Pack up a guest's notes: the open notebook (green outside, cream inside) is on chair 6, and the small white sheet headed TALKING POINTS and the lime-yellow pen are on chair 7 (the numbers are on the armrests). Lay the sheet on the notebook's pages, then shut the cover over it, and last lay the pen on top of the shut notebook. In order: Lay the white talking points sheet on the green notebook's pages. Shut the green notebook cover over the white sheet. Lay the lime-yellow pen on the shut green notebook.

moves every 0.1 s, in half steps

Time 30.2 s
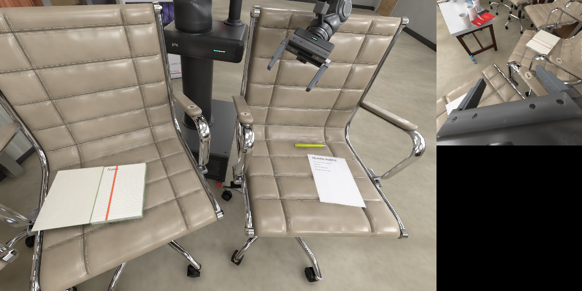C546 R551559378447556436416478551110e540439443

hold
R502502499
R507508494504496499500
R517520487510488499500
R530534479516478500500
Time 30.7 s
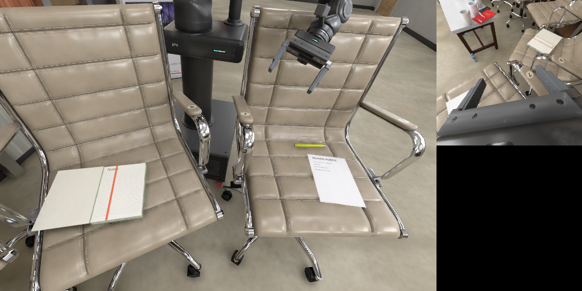C546 R552561376449558436415477547110e540440442

R544550473521468500500e511520480
R557562468527460499500e514526477
R570572466531452500500e515530471
R578578466533442499500e510534462
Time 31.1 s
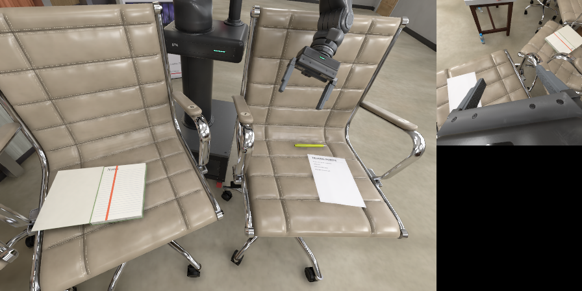C546 R563573370466569436406471518110e543445437

R587586470535432499500e509540458
R593590474537424498500e508544454
R595592484534418497500e507548450
R592590495534412495500e504552447
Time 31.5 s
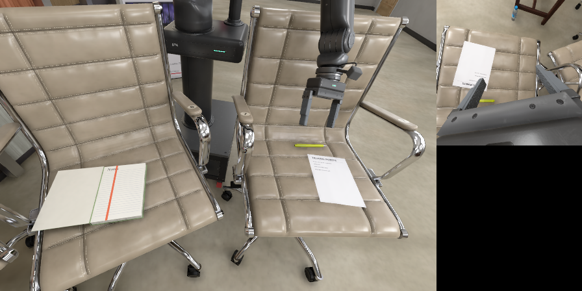C546 R581591365497584446411473463110e545454427

R585586508531406493500e502554446
R578578518528402490500e498556447
R566570529523402487500e496558447
R554560537520404484500e492560448
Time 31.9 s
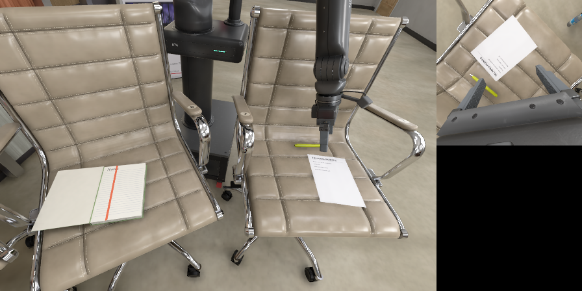C546 R597608368529592474453489412110e545466417

R543550544519408480500
R527542546516412477500e483558447
R513532548514420475500e480556451
R503524547512428474500e482552457
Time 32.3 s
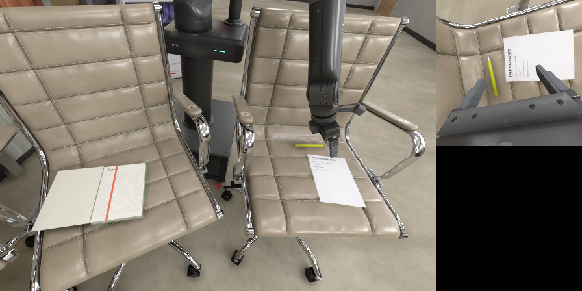C546 R603617377548588508513503401110e543477407

R494516545512436474500e484548465
R488512539510446476500e485542469
R486508533509456479500e487536475
R487504527507466481500e488530480
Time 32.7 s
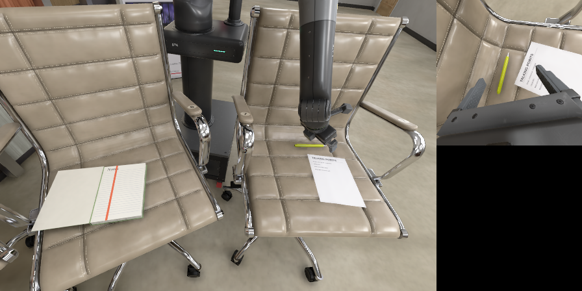C546 R601620385553578534551504414110e540486401

R491502519506476486500
R492500510504486493500
R497500505501494498500
hold
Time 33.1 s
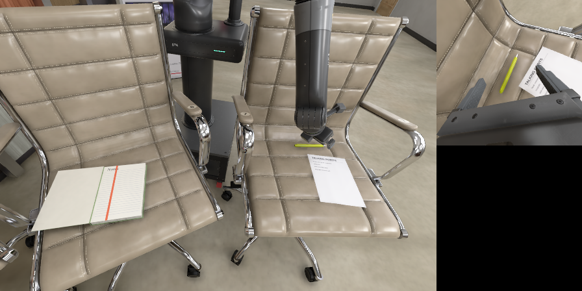C546 R600621388553573543561502421110e539489399

hold
hold
R501502496499500498460
R502508491499500498460
R501512489499500498460
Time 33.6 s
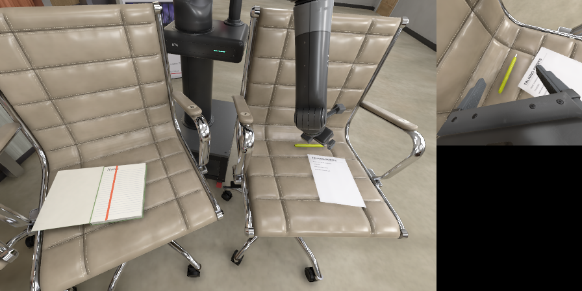C546 R600621387554573543561502421110e538490399

R503516489501498498500
R503518487
R503518487501500498460
R503518489499500498460
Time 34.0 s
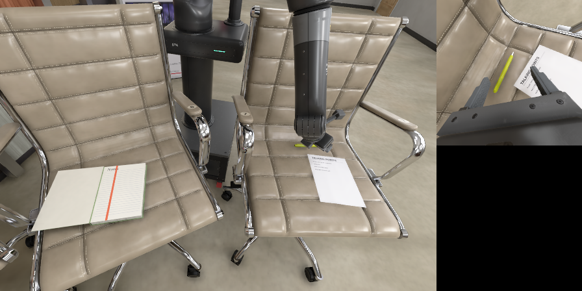C546 R601625385554572544562501421084e538495397

R503520489499500498460
R503520489499500498460
R502520491499500498460
R502520493499500498465
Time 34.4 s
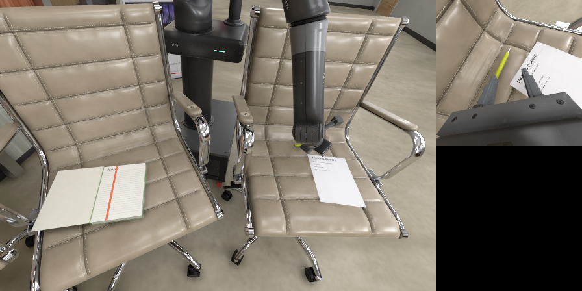C546 R601628383555571544562501421053e538500396

R502520493
R500522494
R502520493
R501522496502498499500
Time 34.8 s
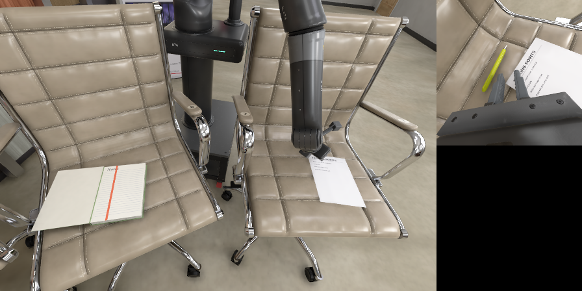C546 R602633381555571544562500421022e538505396

R501522498
R501522498
R501520498
R500514500
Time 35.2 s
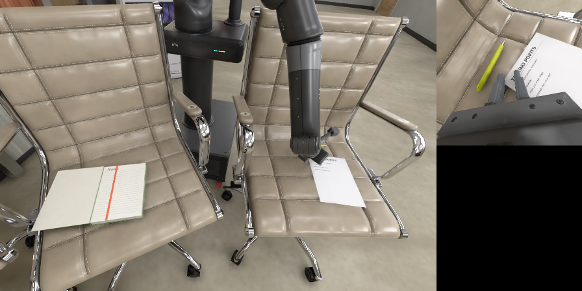C546 R602638381555570545563501422022e539510395

hold
hold
R498506501498502501490
R500506500498502501490
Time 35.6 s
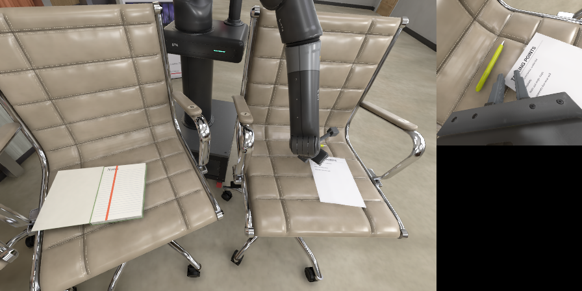C546 R602638381556570544562500422022e538510395

R500506500500500500490
R498506501501500502490
R499506502501500502494
R499506502499500502494
R499506502499500502494
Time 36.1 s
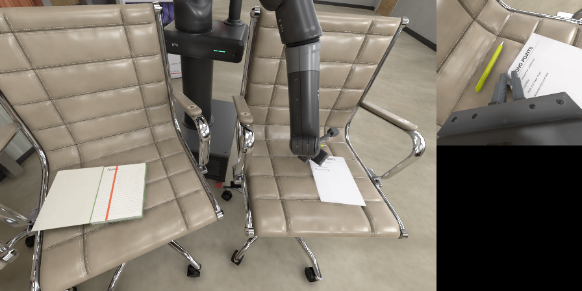C546 R602638380556570544562500422013e538510395

hold
hold
R499506502500500500500
hold
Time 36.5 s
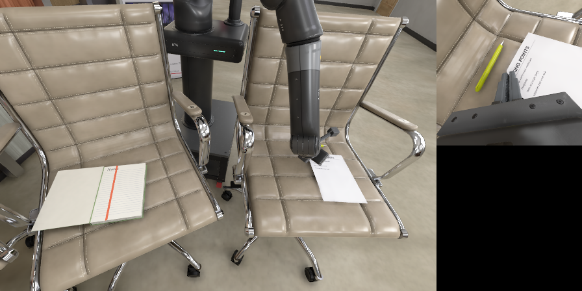C546 R602638380556570544562500422004e538510395

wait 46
R499504502
R499502502
R499498502501500502495
R498494501
R500488500
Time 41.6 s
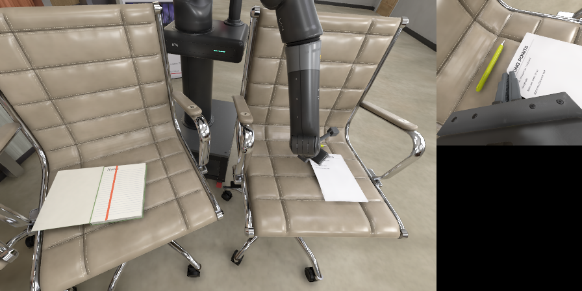C546 R602637381556570544562500422003e538509395

R500488500
hold
hold
hold
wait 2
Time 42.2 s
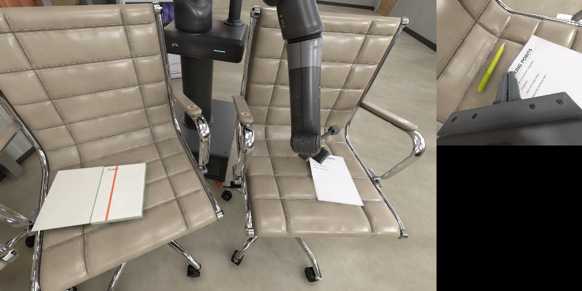C546 R602636381555570544562500422002e538508395

R500472494498504501500
R500442485498508501500
R494412472499518502500
R487400466499528504500
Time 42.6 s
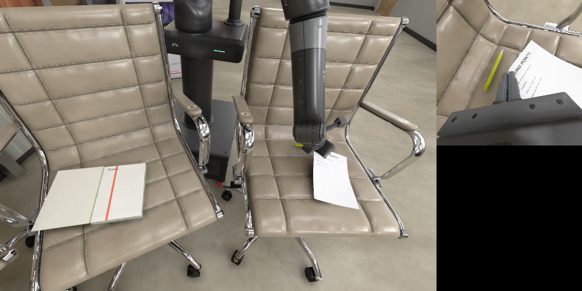C546 R601626378558571540557500418002e537498395

R482392457497534503500
R480392456496538501500
R477396454498540501500
R473398454499540498500
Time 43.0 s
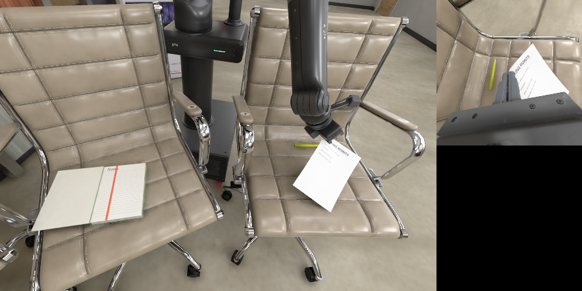C546 R597602368566573520530499405002e528475398

R468406453499540496500
R464410452499540496500e454422523
R460416451500540494500e455428525
R450420447498540494500
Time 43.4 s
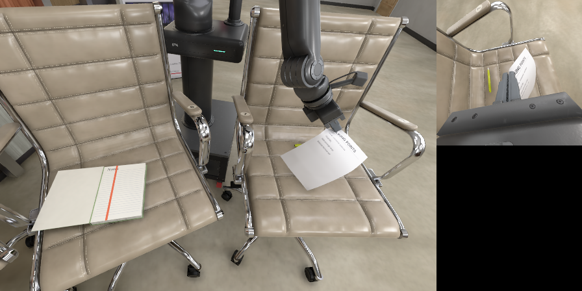C546 R590585359571570502506498400002e518459402

R439430444498540494500
R433438444496538493500
R420452441494540493500
R409460442494540493500
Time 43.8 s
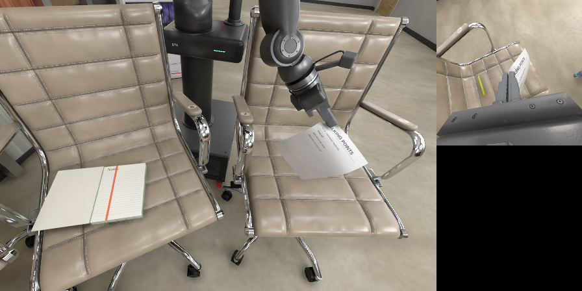C546 R574572346571566477474495404001e508448406

R400472445496540495500
R394478453499540496500
R392484461501540498500
R390488470501540498500
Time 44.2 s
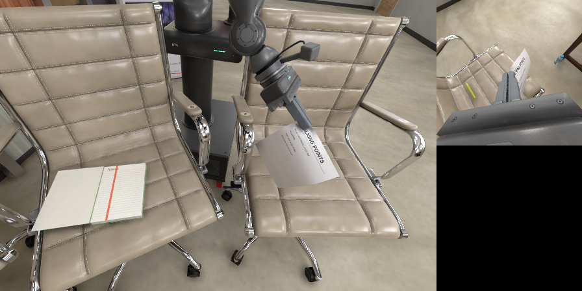C546 R552567337564564458448496415001e500442409

R392492476503540497500
R391494480505540496500
R390496485505540496500
R392498490505540496500
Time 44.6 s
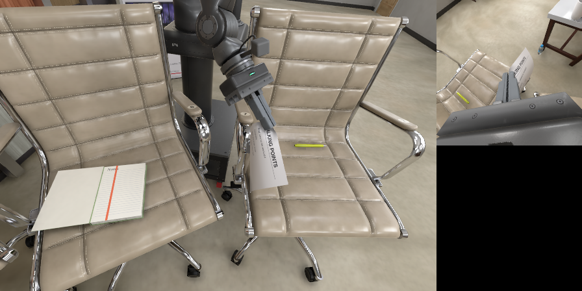C546 R529566334552565444426500432001e495439411

R394500492505540496500
R392500492505542495500
R393502494505542495500
R391502497503540495500
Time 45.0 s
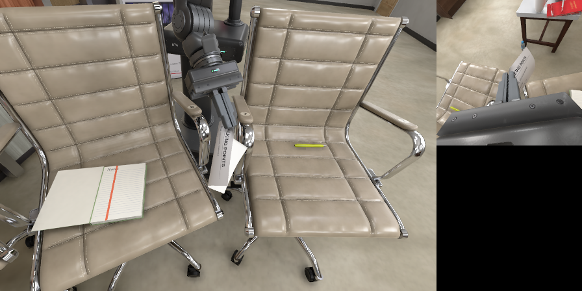C546 R510566333538565434412505453001e491437413

R391504495503540495500
R391506495502540493500
R392510492500540494500
R390512491501540496500
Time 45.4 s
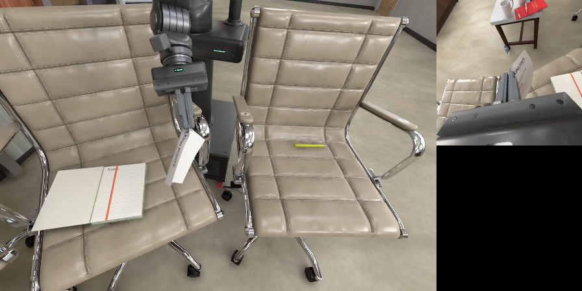C546 R485568332519564426402510483001e488437412

R389514489501542496500
R389514489499542496500e480516481
R389518487497540497500
R388520485498540499500
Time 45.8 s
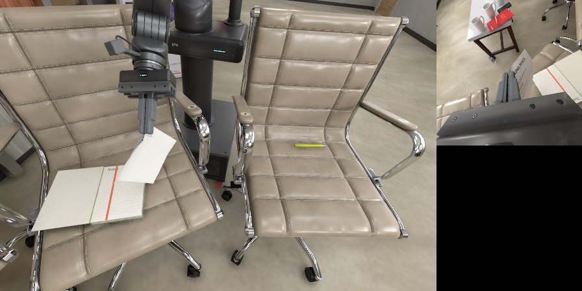C546 R462572330499563423401513511001e483440408

R389524483498542499500
R394524484498540499500
R403524485496536501500
R420520487497530503500
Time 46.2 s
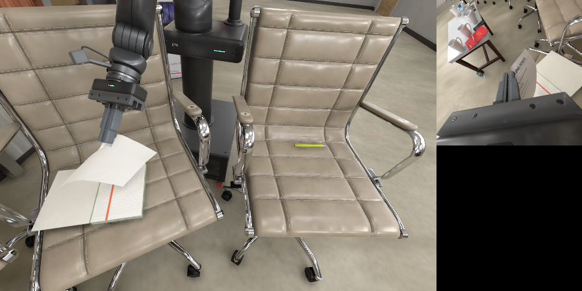C546 R441576327479562424408514536001e482447401

R450514491497520503500e499524482
R474506495498512501500e497512490
R491502498
hold
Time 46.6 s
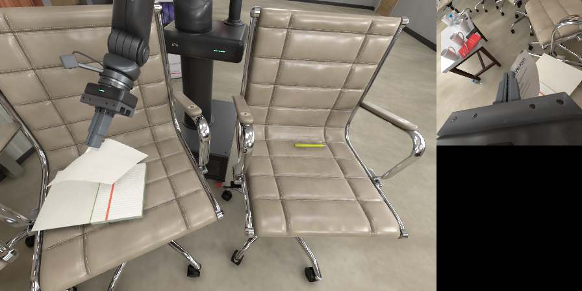C546 R436578326473561425411514543001e482450399

hold
hold
hold
hold
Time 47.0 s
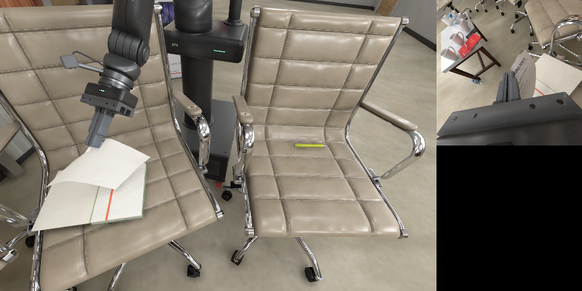C546 R436578326473561425411514543001e482451399

hold
hold
hold
hold
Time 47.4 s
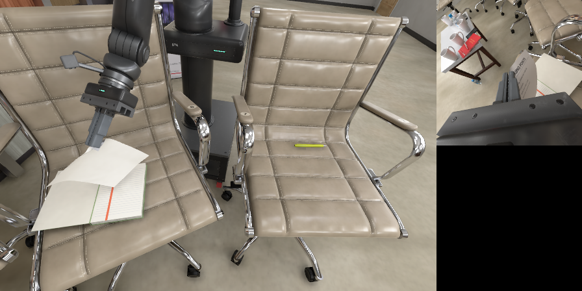C546 R436578326473561425411514543001e482451399

hold
R498530501506504500500
R495562504511508501500
R495596505515510502500
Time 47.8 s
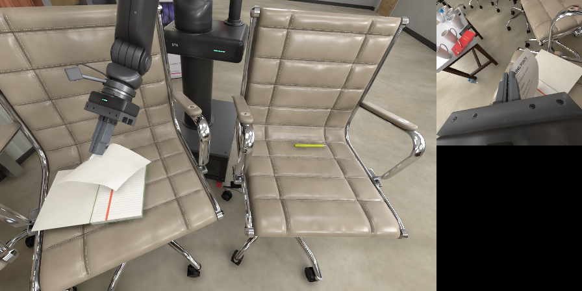C546 R435586326471564429412511546001e483455396

R495612505518512503500
R499624504519512503500e554606448
R504624499518512503500e560612454
R514620490514510505500e556614462
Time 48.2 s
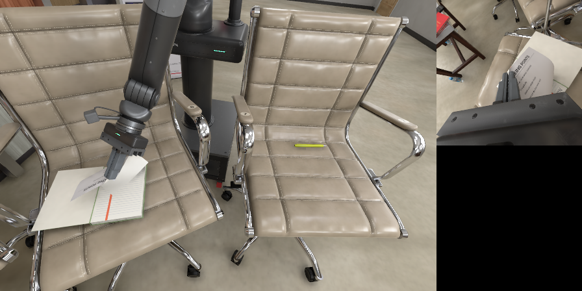C546 R435611326464572440416503554001e492475385

R524612481511510503500e550610472
R540596470e551598482
R548576462e549584491
R544554463e541564497
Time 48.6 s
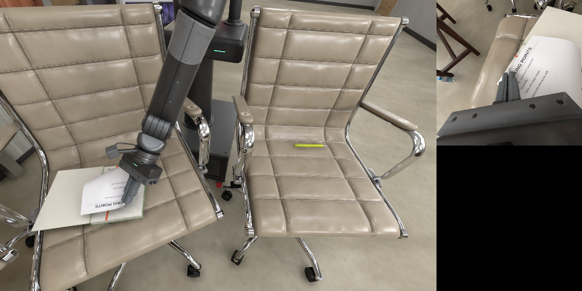C546 R443630320461574444418500557001e502495381

R537536467e534548501
R532524473e530536502
R529520476e526530503
R519510485
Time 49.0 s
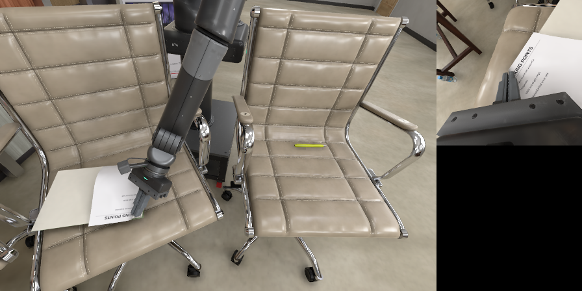C546 R450635314462574444418500557001e509504381

R507504494
hold
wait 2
R500498500500500500531
hold
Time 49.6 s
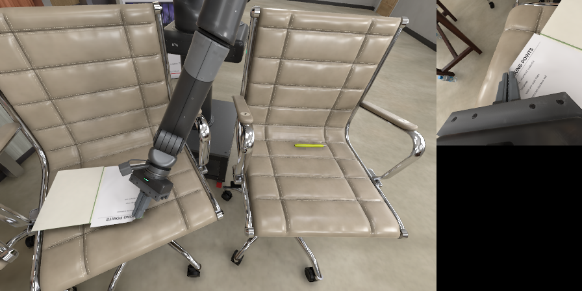C546 R450635314462574444418500557001e509505381

hold
hold
hold
hold
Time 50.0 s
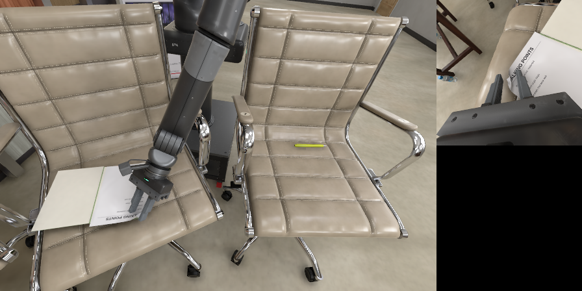C546 R450635314461574444418500557033e509505381

R500498500
R497476503500498500500
R491448507498496501500
R470428519496488501500
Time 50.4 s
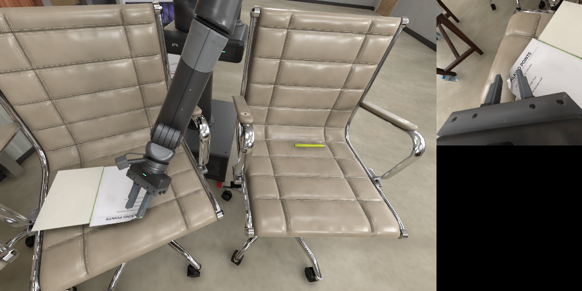C546 R449628315462573443417500555032e508500382

R447424535493478504500e420414497
R423436552489470505500
R415456561487466506500
R412466566493464506500
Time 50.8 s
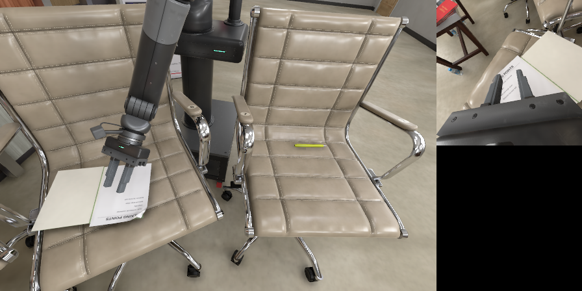C546 R436617324471568432408500539032e491486381

R414464565498464507500e399470503
R423460561504470505500e411464510
R434466554507476504500e427464514
R456474535507482504500
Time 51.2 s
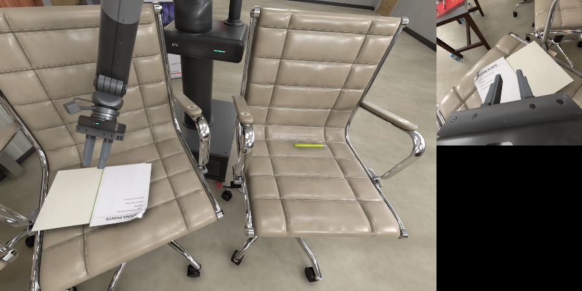C546 R419609337484569429402495517032e473479383

R474486520505490503500
R491494507
hold
hold
R493510496501498496540
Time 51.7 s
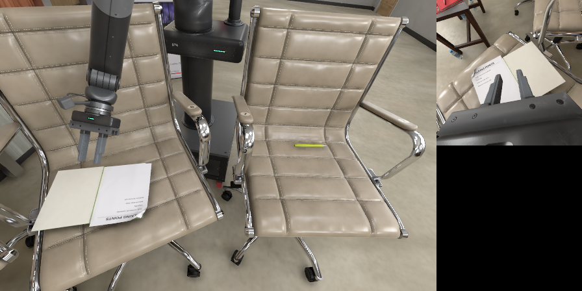C546 R417608339486569429401494514032e470477384

R485520490499494490540
R475530484498492484540
R471534479499492482540
R467538480499492482540
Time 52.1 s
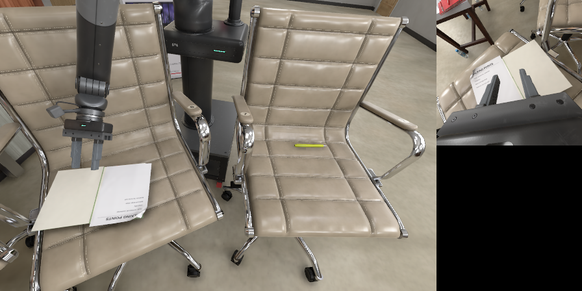C546 R413613337494570428401502510045e459482384

R466536480498492484540
R464536483498492486540
R460534482499494488540
R456532485499496490534
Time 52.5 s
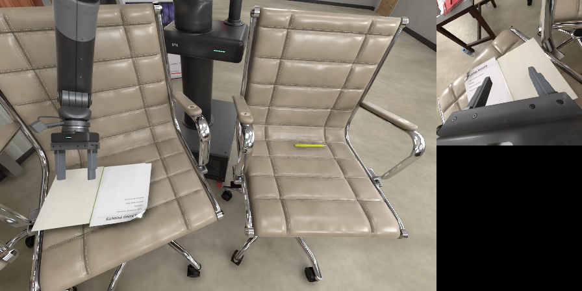C546 R405621332507569428401514504085e446491384

R455530487500496492500
R455530487
R453530488
R456534491
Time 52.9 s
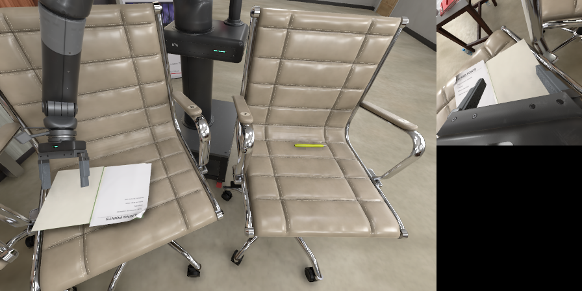C546 R397627330511569428402518502110e438500385

R459536493
R469538494
R480536495
R491526498
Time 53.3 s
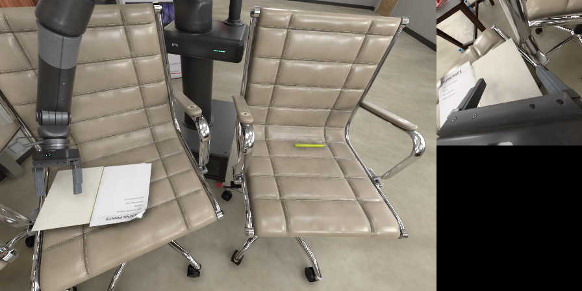C546 R389635328511569428402518502110e433509387

R496516501
R500506500
R500502500
hold
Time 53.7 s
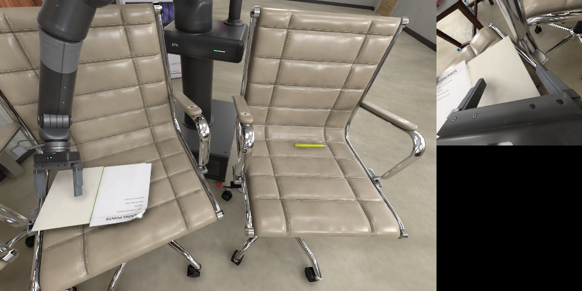C546 R389637328510569428402518503110e433511387

hold
R500504500
R500506500
hold
hold
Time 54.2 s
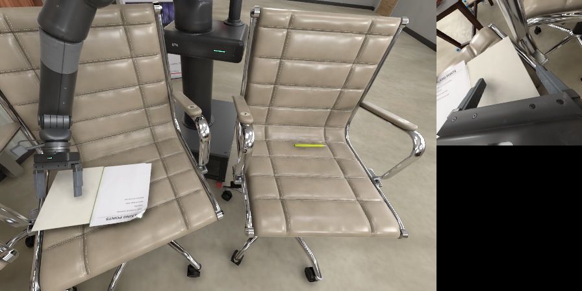C546 R389638328510568428401517502110e433512387

R513502503
R522498506501498498500
R525492510505486496500
R521484515512476497500
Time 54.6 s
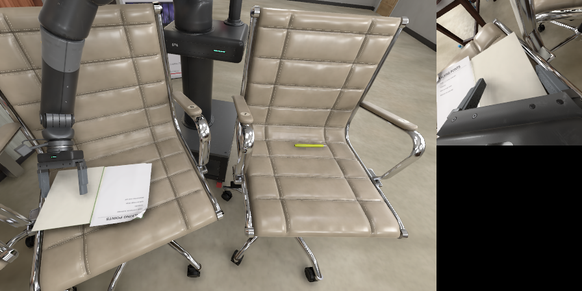C546 R392637330515570430402518497110e434510386

R517468516514472498500
R519458516515478502500
R524444512517486510500
R533434507517494516500
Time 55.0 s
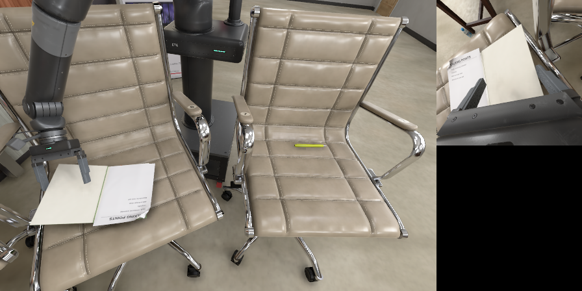C546 R397627332520578441402515486110e439502385

R541430507517498518500
R548434510515500517500
R555442512515500517500
R562452514514500515500
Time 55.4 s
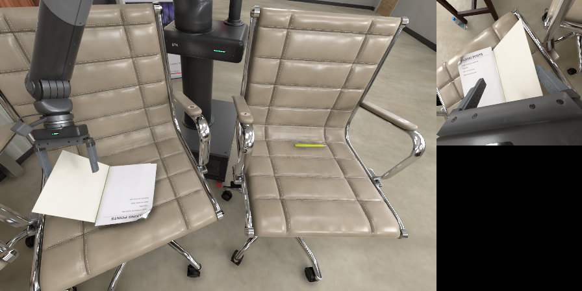C546 R405616334512585448401506487110e455485383

R558464513514500513500
R547474512511500509500
R527486507
R511496501
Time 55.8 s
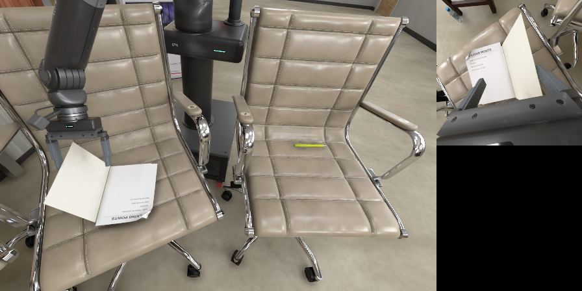C546 R415610336505589455401500487110e467476384

hold
hold
R514496498502494506460
R531494498503490510460
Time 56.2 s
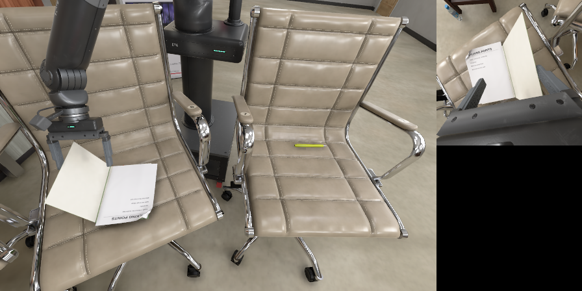C546 R415610336505589455401499486110e468476384

R548496493506486513460
R551502490506484515500
R554516485506484515460
R549528482506486515463
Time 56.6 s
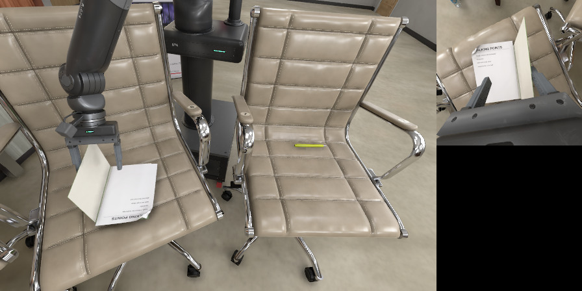C546 R427611334500591459404489474080e478475384

R545536483507490517500
R544538486507498519500
R546538485505502519500
R544540488505504517500
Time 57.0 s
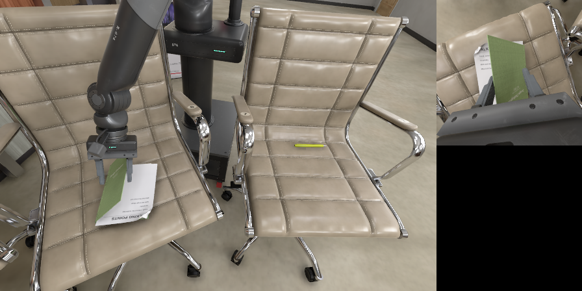C546 R435618331491593463407479471056e490482383

R541544497504504515500
R535548505504504515500
R534546509504504515500
R536542511504504513500
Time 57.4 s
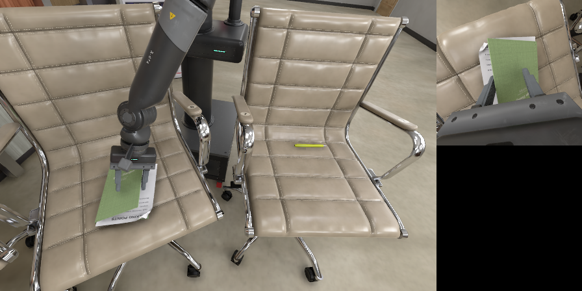C546 R443629331478592467409469473056e502490382

R543528513503502510500
R549508511
R539476508
R526452503
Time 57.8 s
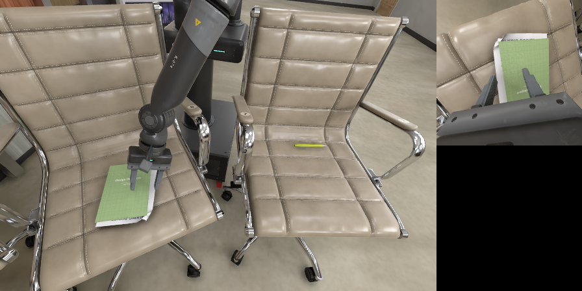C546 R452628333475591468410466473056e512492384

R511438501
R502436501
R501444502
R500458500
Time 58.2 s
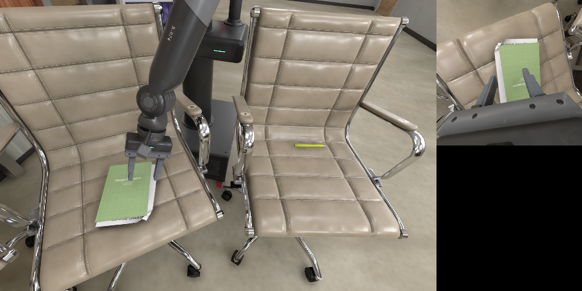C546 R453616333475591468410466473056e509479388

R500476500
hold
hold
hold
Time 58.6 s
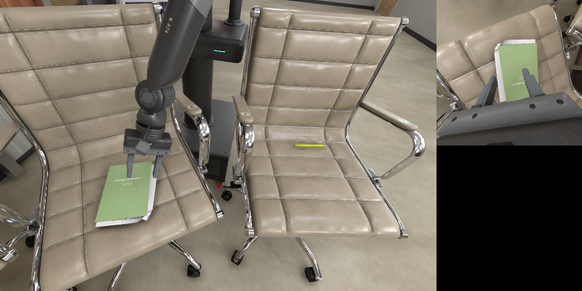C546 R453614333475591468410466473056e507475388

R504472501498498499484
R511442501493498498500
R527412499486494494500
R541402499479490491500
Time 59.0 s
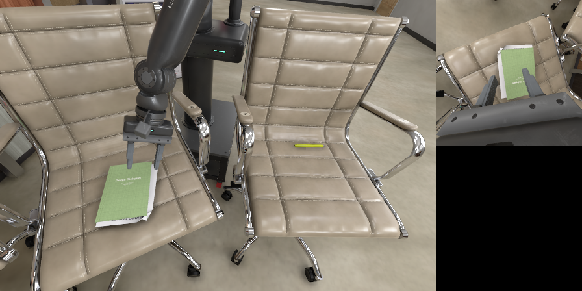C546 R455604333478590463409467473056e511468393

R558396499472486489500
R570402499470484488500
R584414504472478487500
R597428506476474488500
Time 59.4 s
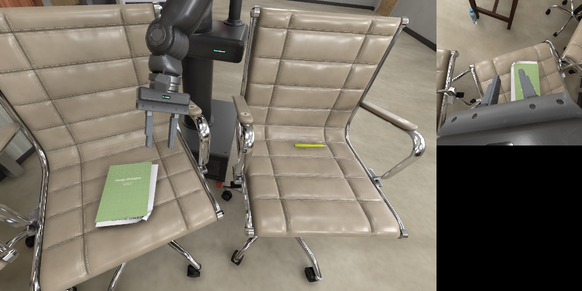C546 R469584333491582444410469469040e526459406

R608448510483468492500
R616464514488466495500
R621478517493464496500
R621488518497462497500
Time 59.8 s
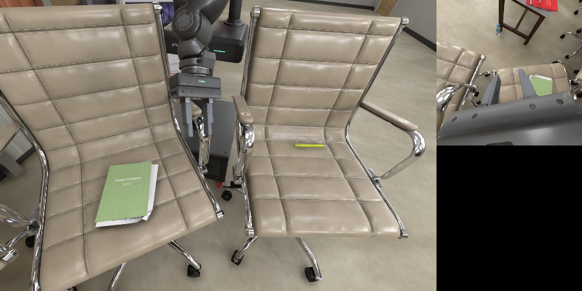C546 R492576336509577436418469452040e535454417

R622498520499460496500
R621504525499460496500
R621510531501462496500
R618512536502464493500
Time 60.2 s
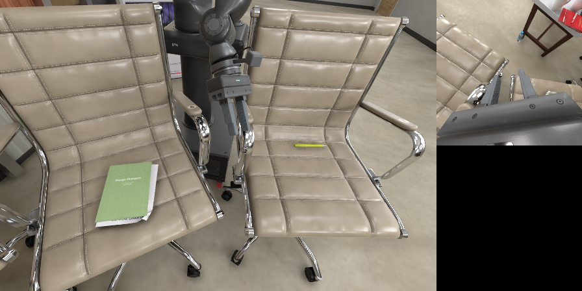C546 R520577341530576442436471429040e540453424

R615518541504464491500
R613522548506464490500
R611526550507466488500
R610528555506468486500
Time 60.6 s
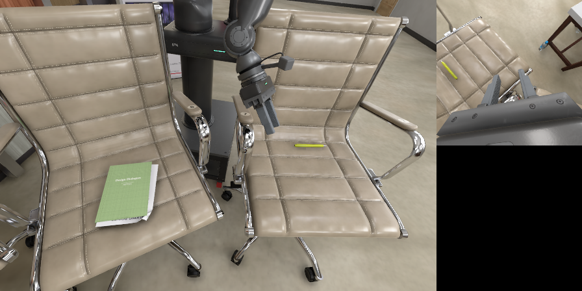C546 R544582351548575455453478414040e544454426

R605532558508468485500
R602536561510468485500
R598540560510470485500
R594544563510472485500
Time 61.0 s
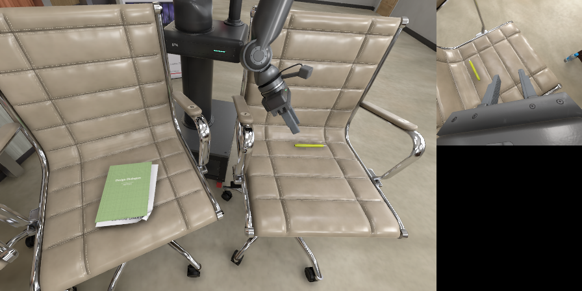C546 R562588361562572469469487406040e548459426

R588550565511474489500
R584558564512474490500e534554497
R576566564511476495500
R568572564512478499500
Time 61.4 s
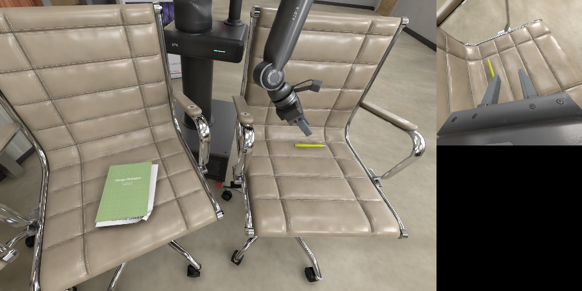C546 R580600374571570487486496401040e555470425

R553570558511482501500
R537564546509486504500
R521544530507492504500
R510522514505496503500
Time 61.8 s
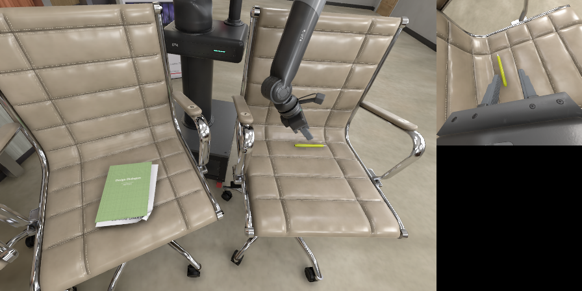C546 R589613384570571500496503400040e559479425

R504506505
hold
hold
hold
R513520509498496501500
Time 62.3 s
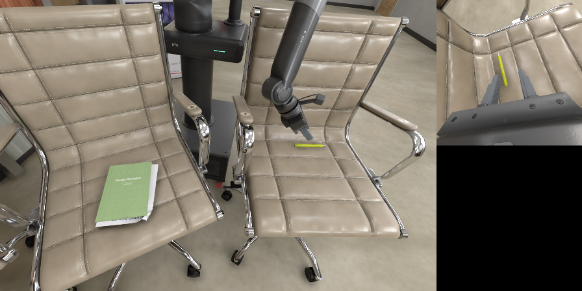C546 R589614385570572500497504400040e560480425

R531544521498492499500
R546568531497490497500
R550576532495492495500
R545574529495494495500e528572513
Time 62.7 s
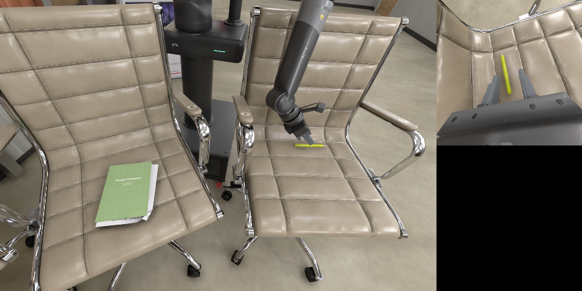C546 R597626390571570503503501400040e564491425

R535562523e522562513
R526546518
R518534512500500500500
R508520506
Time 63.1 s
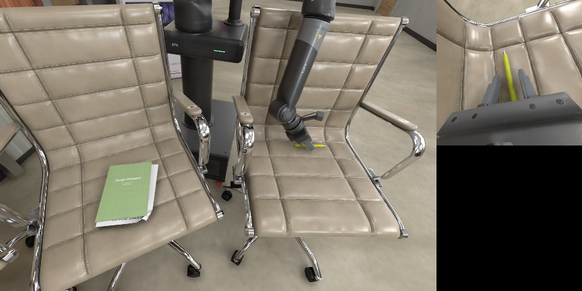C546 R603636393572570503504500400040e568501427

hold
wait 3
R500498500500500500460
hold
hold
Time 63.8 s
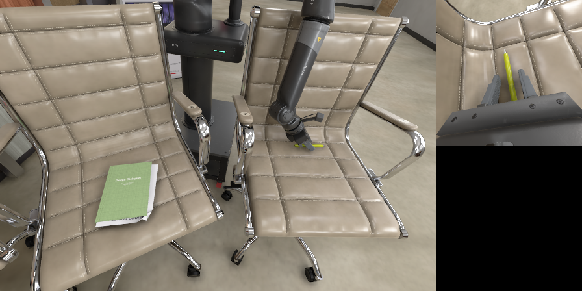C546 R603637394572570503504500400040e568502427

R500500500
hold
hold
hold
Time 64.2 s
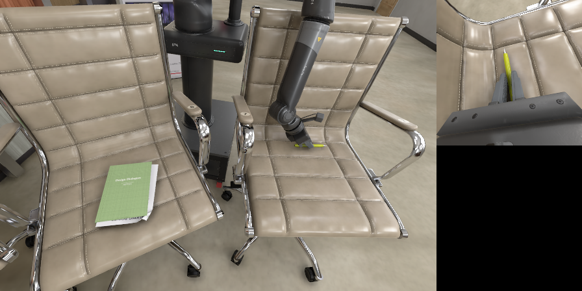C546 R603637394572570503504500400012e568502427

hold
R499496498
R490478492
R475458484500504500500
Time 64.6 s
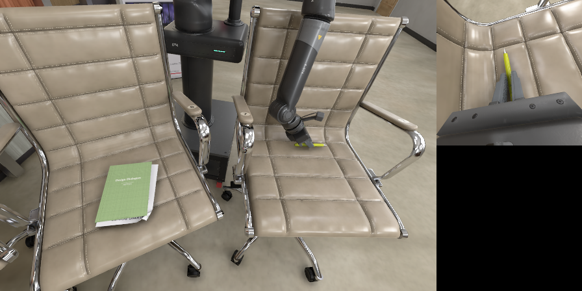C546 R603636393572570503504500400011e568501427

R458438474500510500500
R447428467501516502500
R439422461500522500500
R437426459502528499500
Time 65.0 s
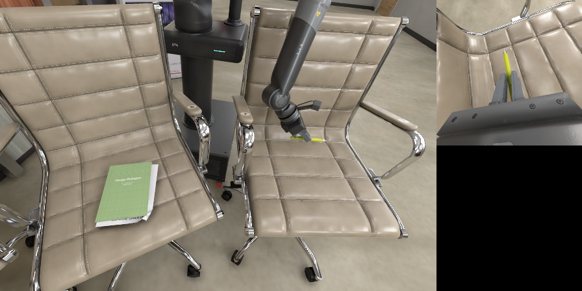C546 R591620386571570494491500400011e563487426

R442438462501528498500
R455452471499522498500
R475474484500512500500
R490490492
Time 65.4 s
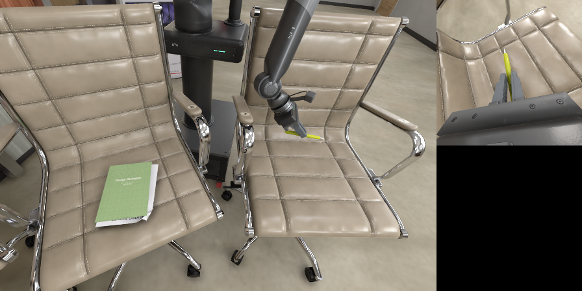C546 R583612381570569485478500402011e559478424

hold
R500500500
R498498499500502500500
R488480487496506501500
R473456470492512500500
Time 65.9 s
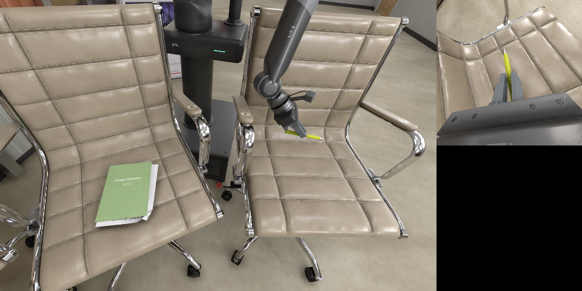C546 R582610380570569483476500403011e558477424

R456434454490518503500
R443424443488524503500e476438517
R433420438487526504500e474438520
R429422437487526506500
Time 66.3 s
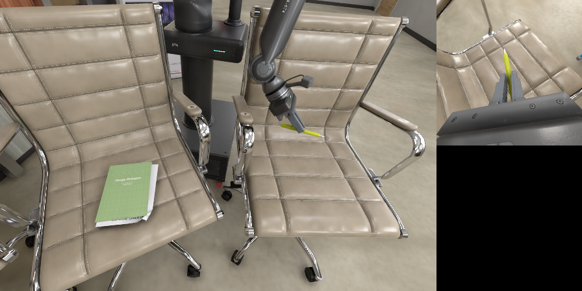C546 R573598371566569469464493407011e553465427

R422428436488528508500
R415436438488530508500e488462524
R407448441490532509500e503480526
R401458442491534511500
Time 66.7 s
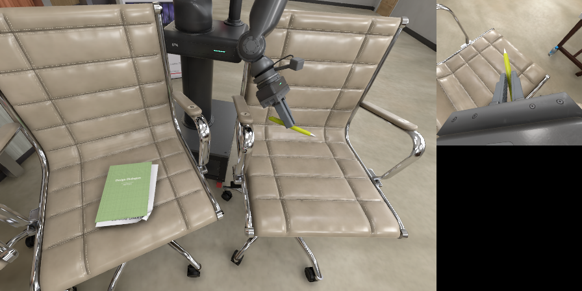C546 R554583357552569450445482419011e550456431

R392474447493536512500
R385490453495536514500
R383506460497536513500
R380516465496534509500
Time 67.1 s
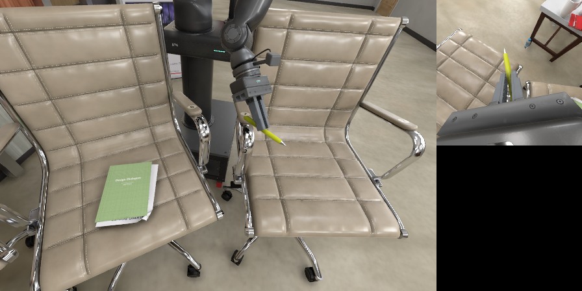C546 R531580347532570436428474435011e548456430

R382524470497532505500
R383526474499530502500
R386532478499528498500
R385534482500528494500
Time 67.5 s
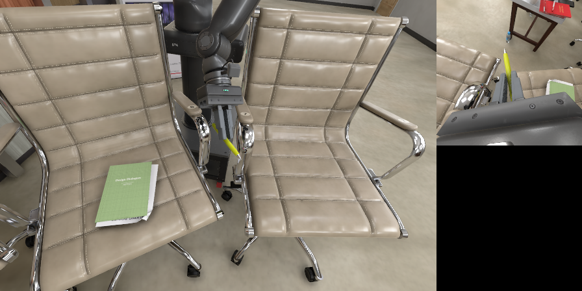C546 R507585342516570430417472452011e546464419

R386538484500526492500
R388540485502524491500
R391544487501522489500
R391544489501522487500
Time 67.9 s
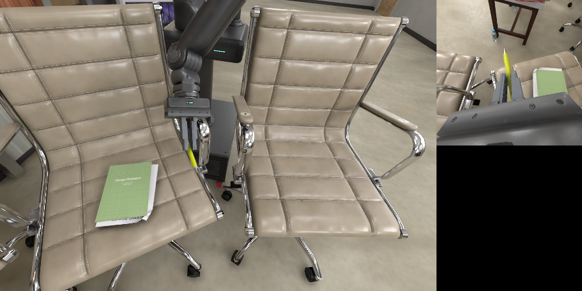C546 R483594339509570429408478468011e536473404

R392546492501522487500
R394548492503522487500
R396552491502520485500
R398558491500520485500
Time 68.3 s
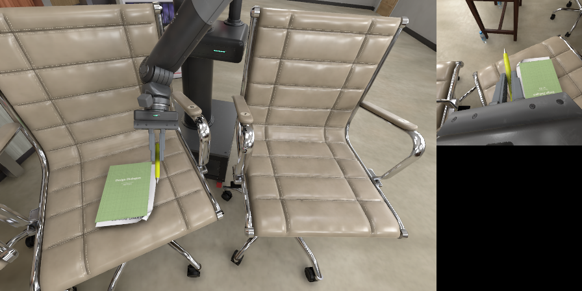C546 R462604337505570428402488482011e520483390

R403566494501518487500
R409572494501518489500
R417578494501516489500e419570462
R432582494499514490500e425574469
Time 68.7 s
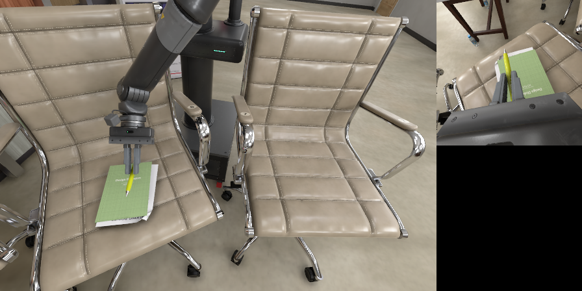C546 R445616336502570428400495493011e503498381

R453576496500510494500e447570479
R471566500499506498500e468560488
R485552500e481548493
R492540500500502500500e489536497
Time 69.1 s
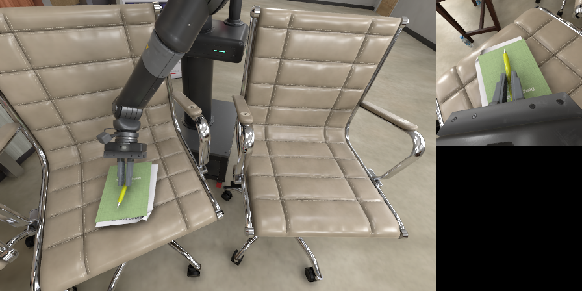C546 R435632336500569428400499499011e495510378

R500522500
R501508502
hold
hold
R500500500500500500523
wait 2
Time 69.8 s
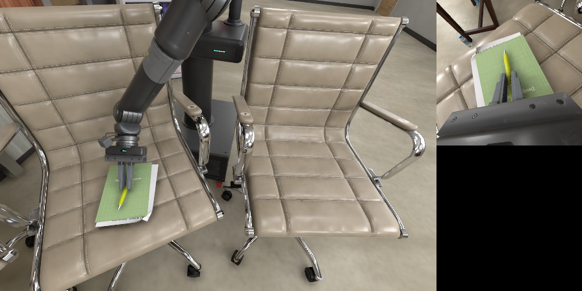C546 R435635335500570428400500500011e494513378

hold
hold
hold
hold
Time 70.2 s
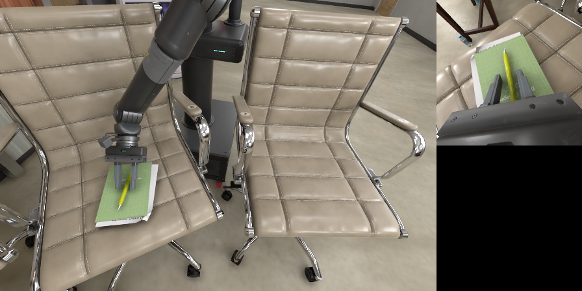C546 R435635335500570428400500500034e494513378

hold
R500488500
R501468502
R499442504
R501420510
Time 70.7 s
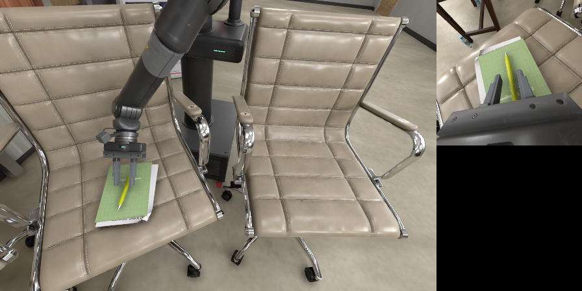C546 R435629336500570428400500500034e495508378

R500404515
R500398521
R498406523
R501422520
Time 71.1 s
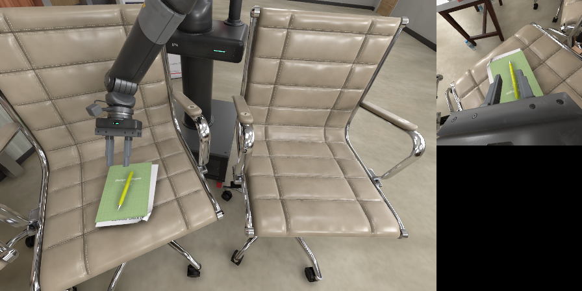C546 R435612339500569428400499500034e498490381

R500446515
R500474506
hold
hold
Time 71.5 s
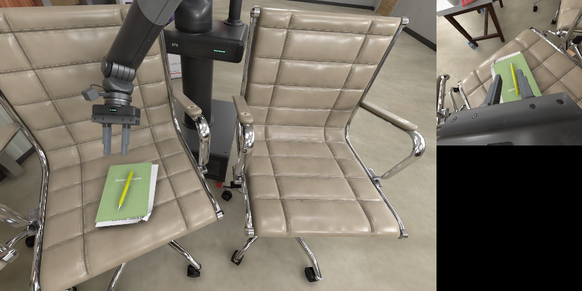C546 R435603342500570428400500500034e499484383

R500500500
hold
hold
hold
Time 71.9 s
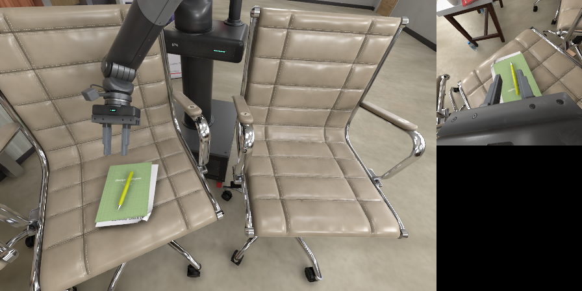C546 R435603342500570428400500500034e499484383

hold
hold
hold
hold
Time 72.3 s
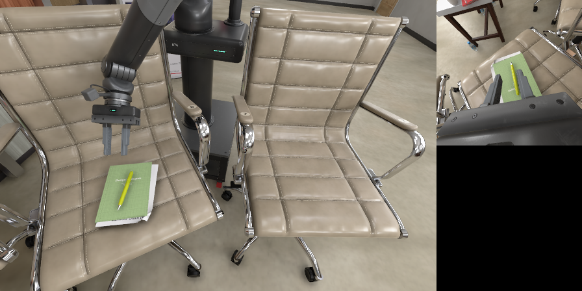C546 R435603342500570428400500500034e499484383

done
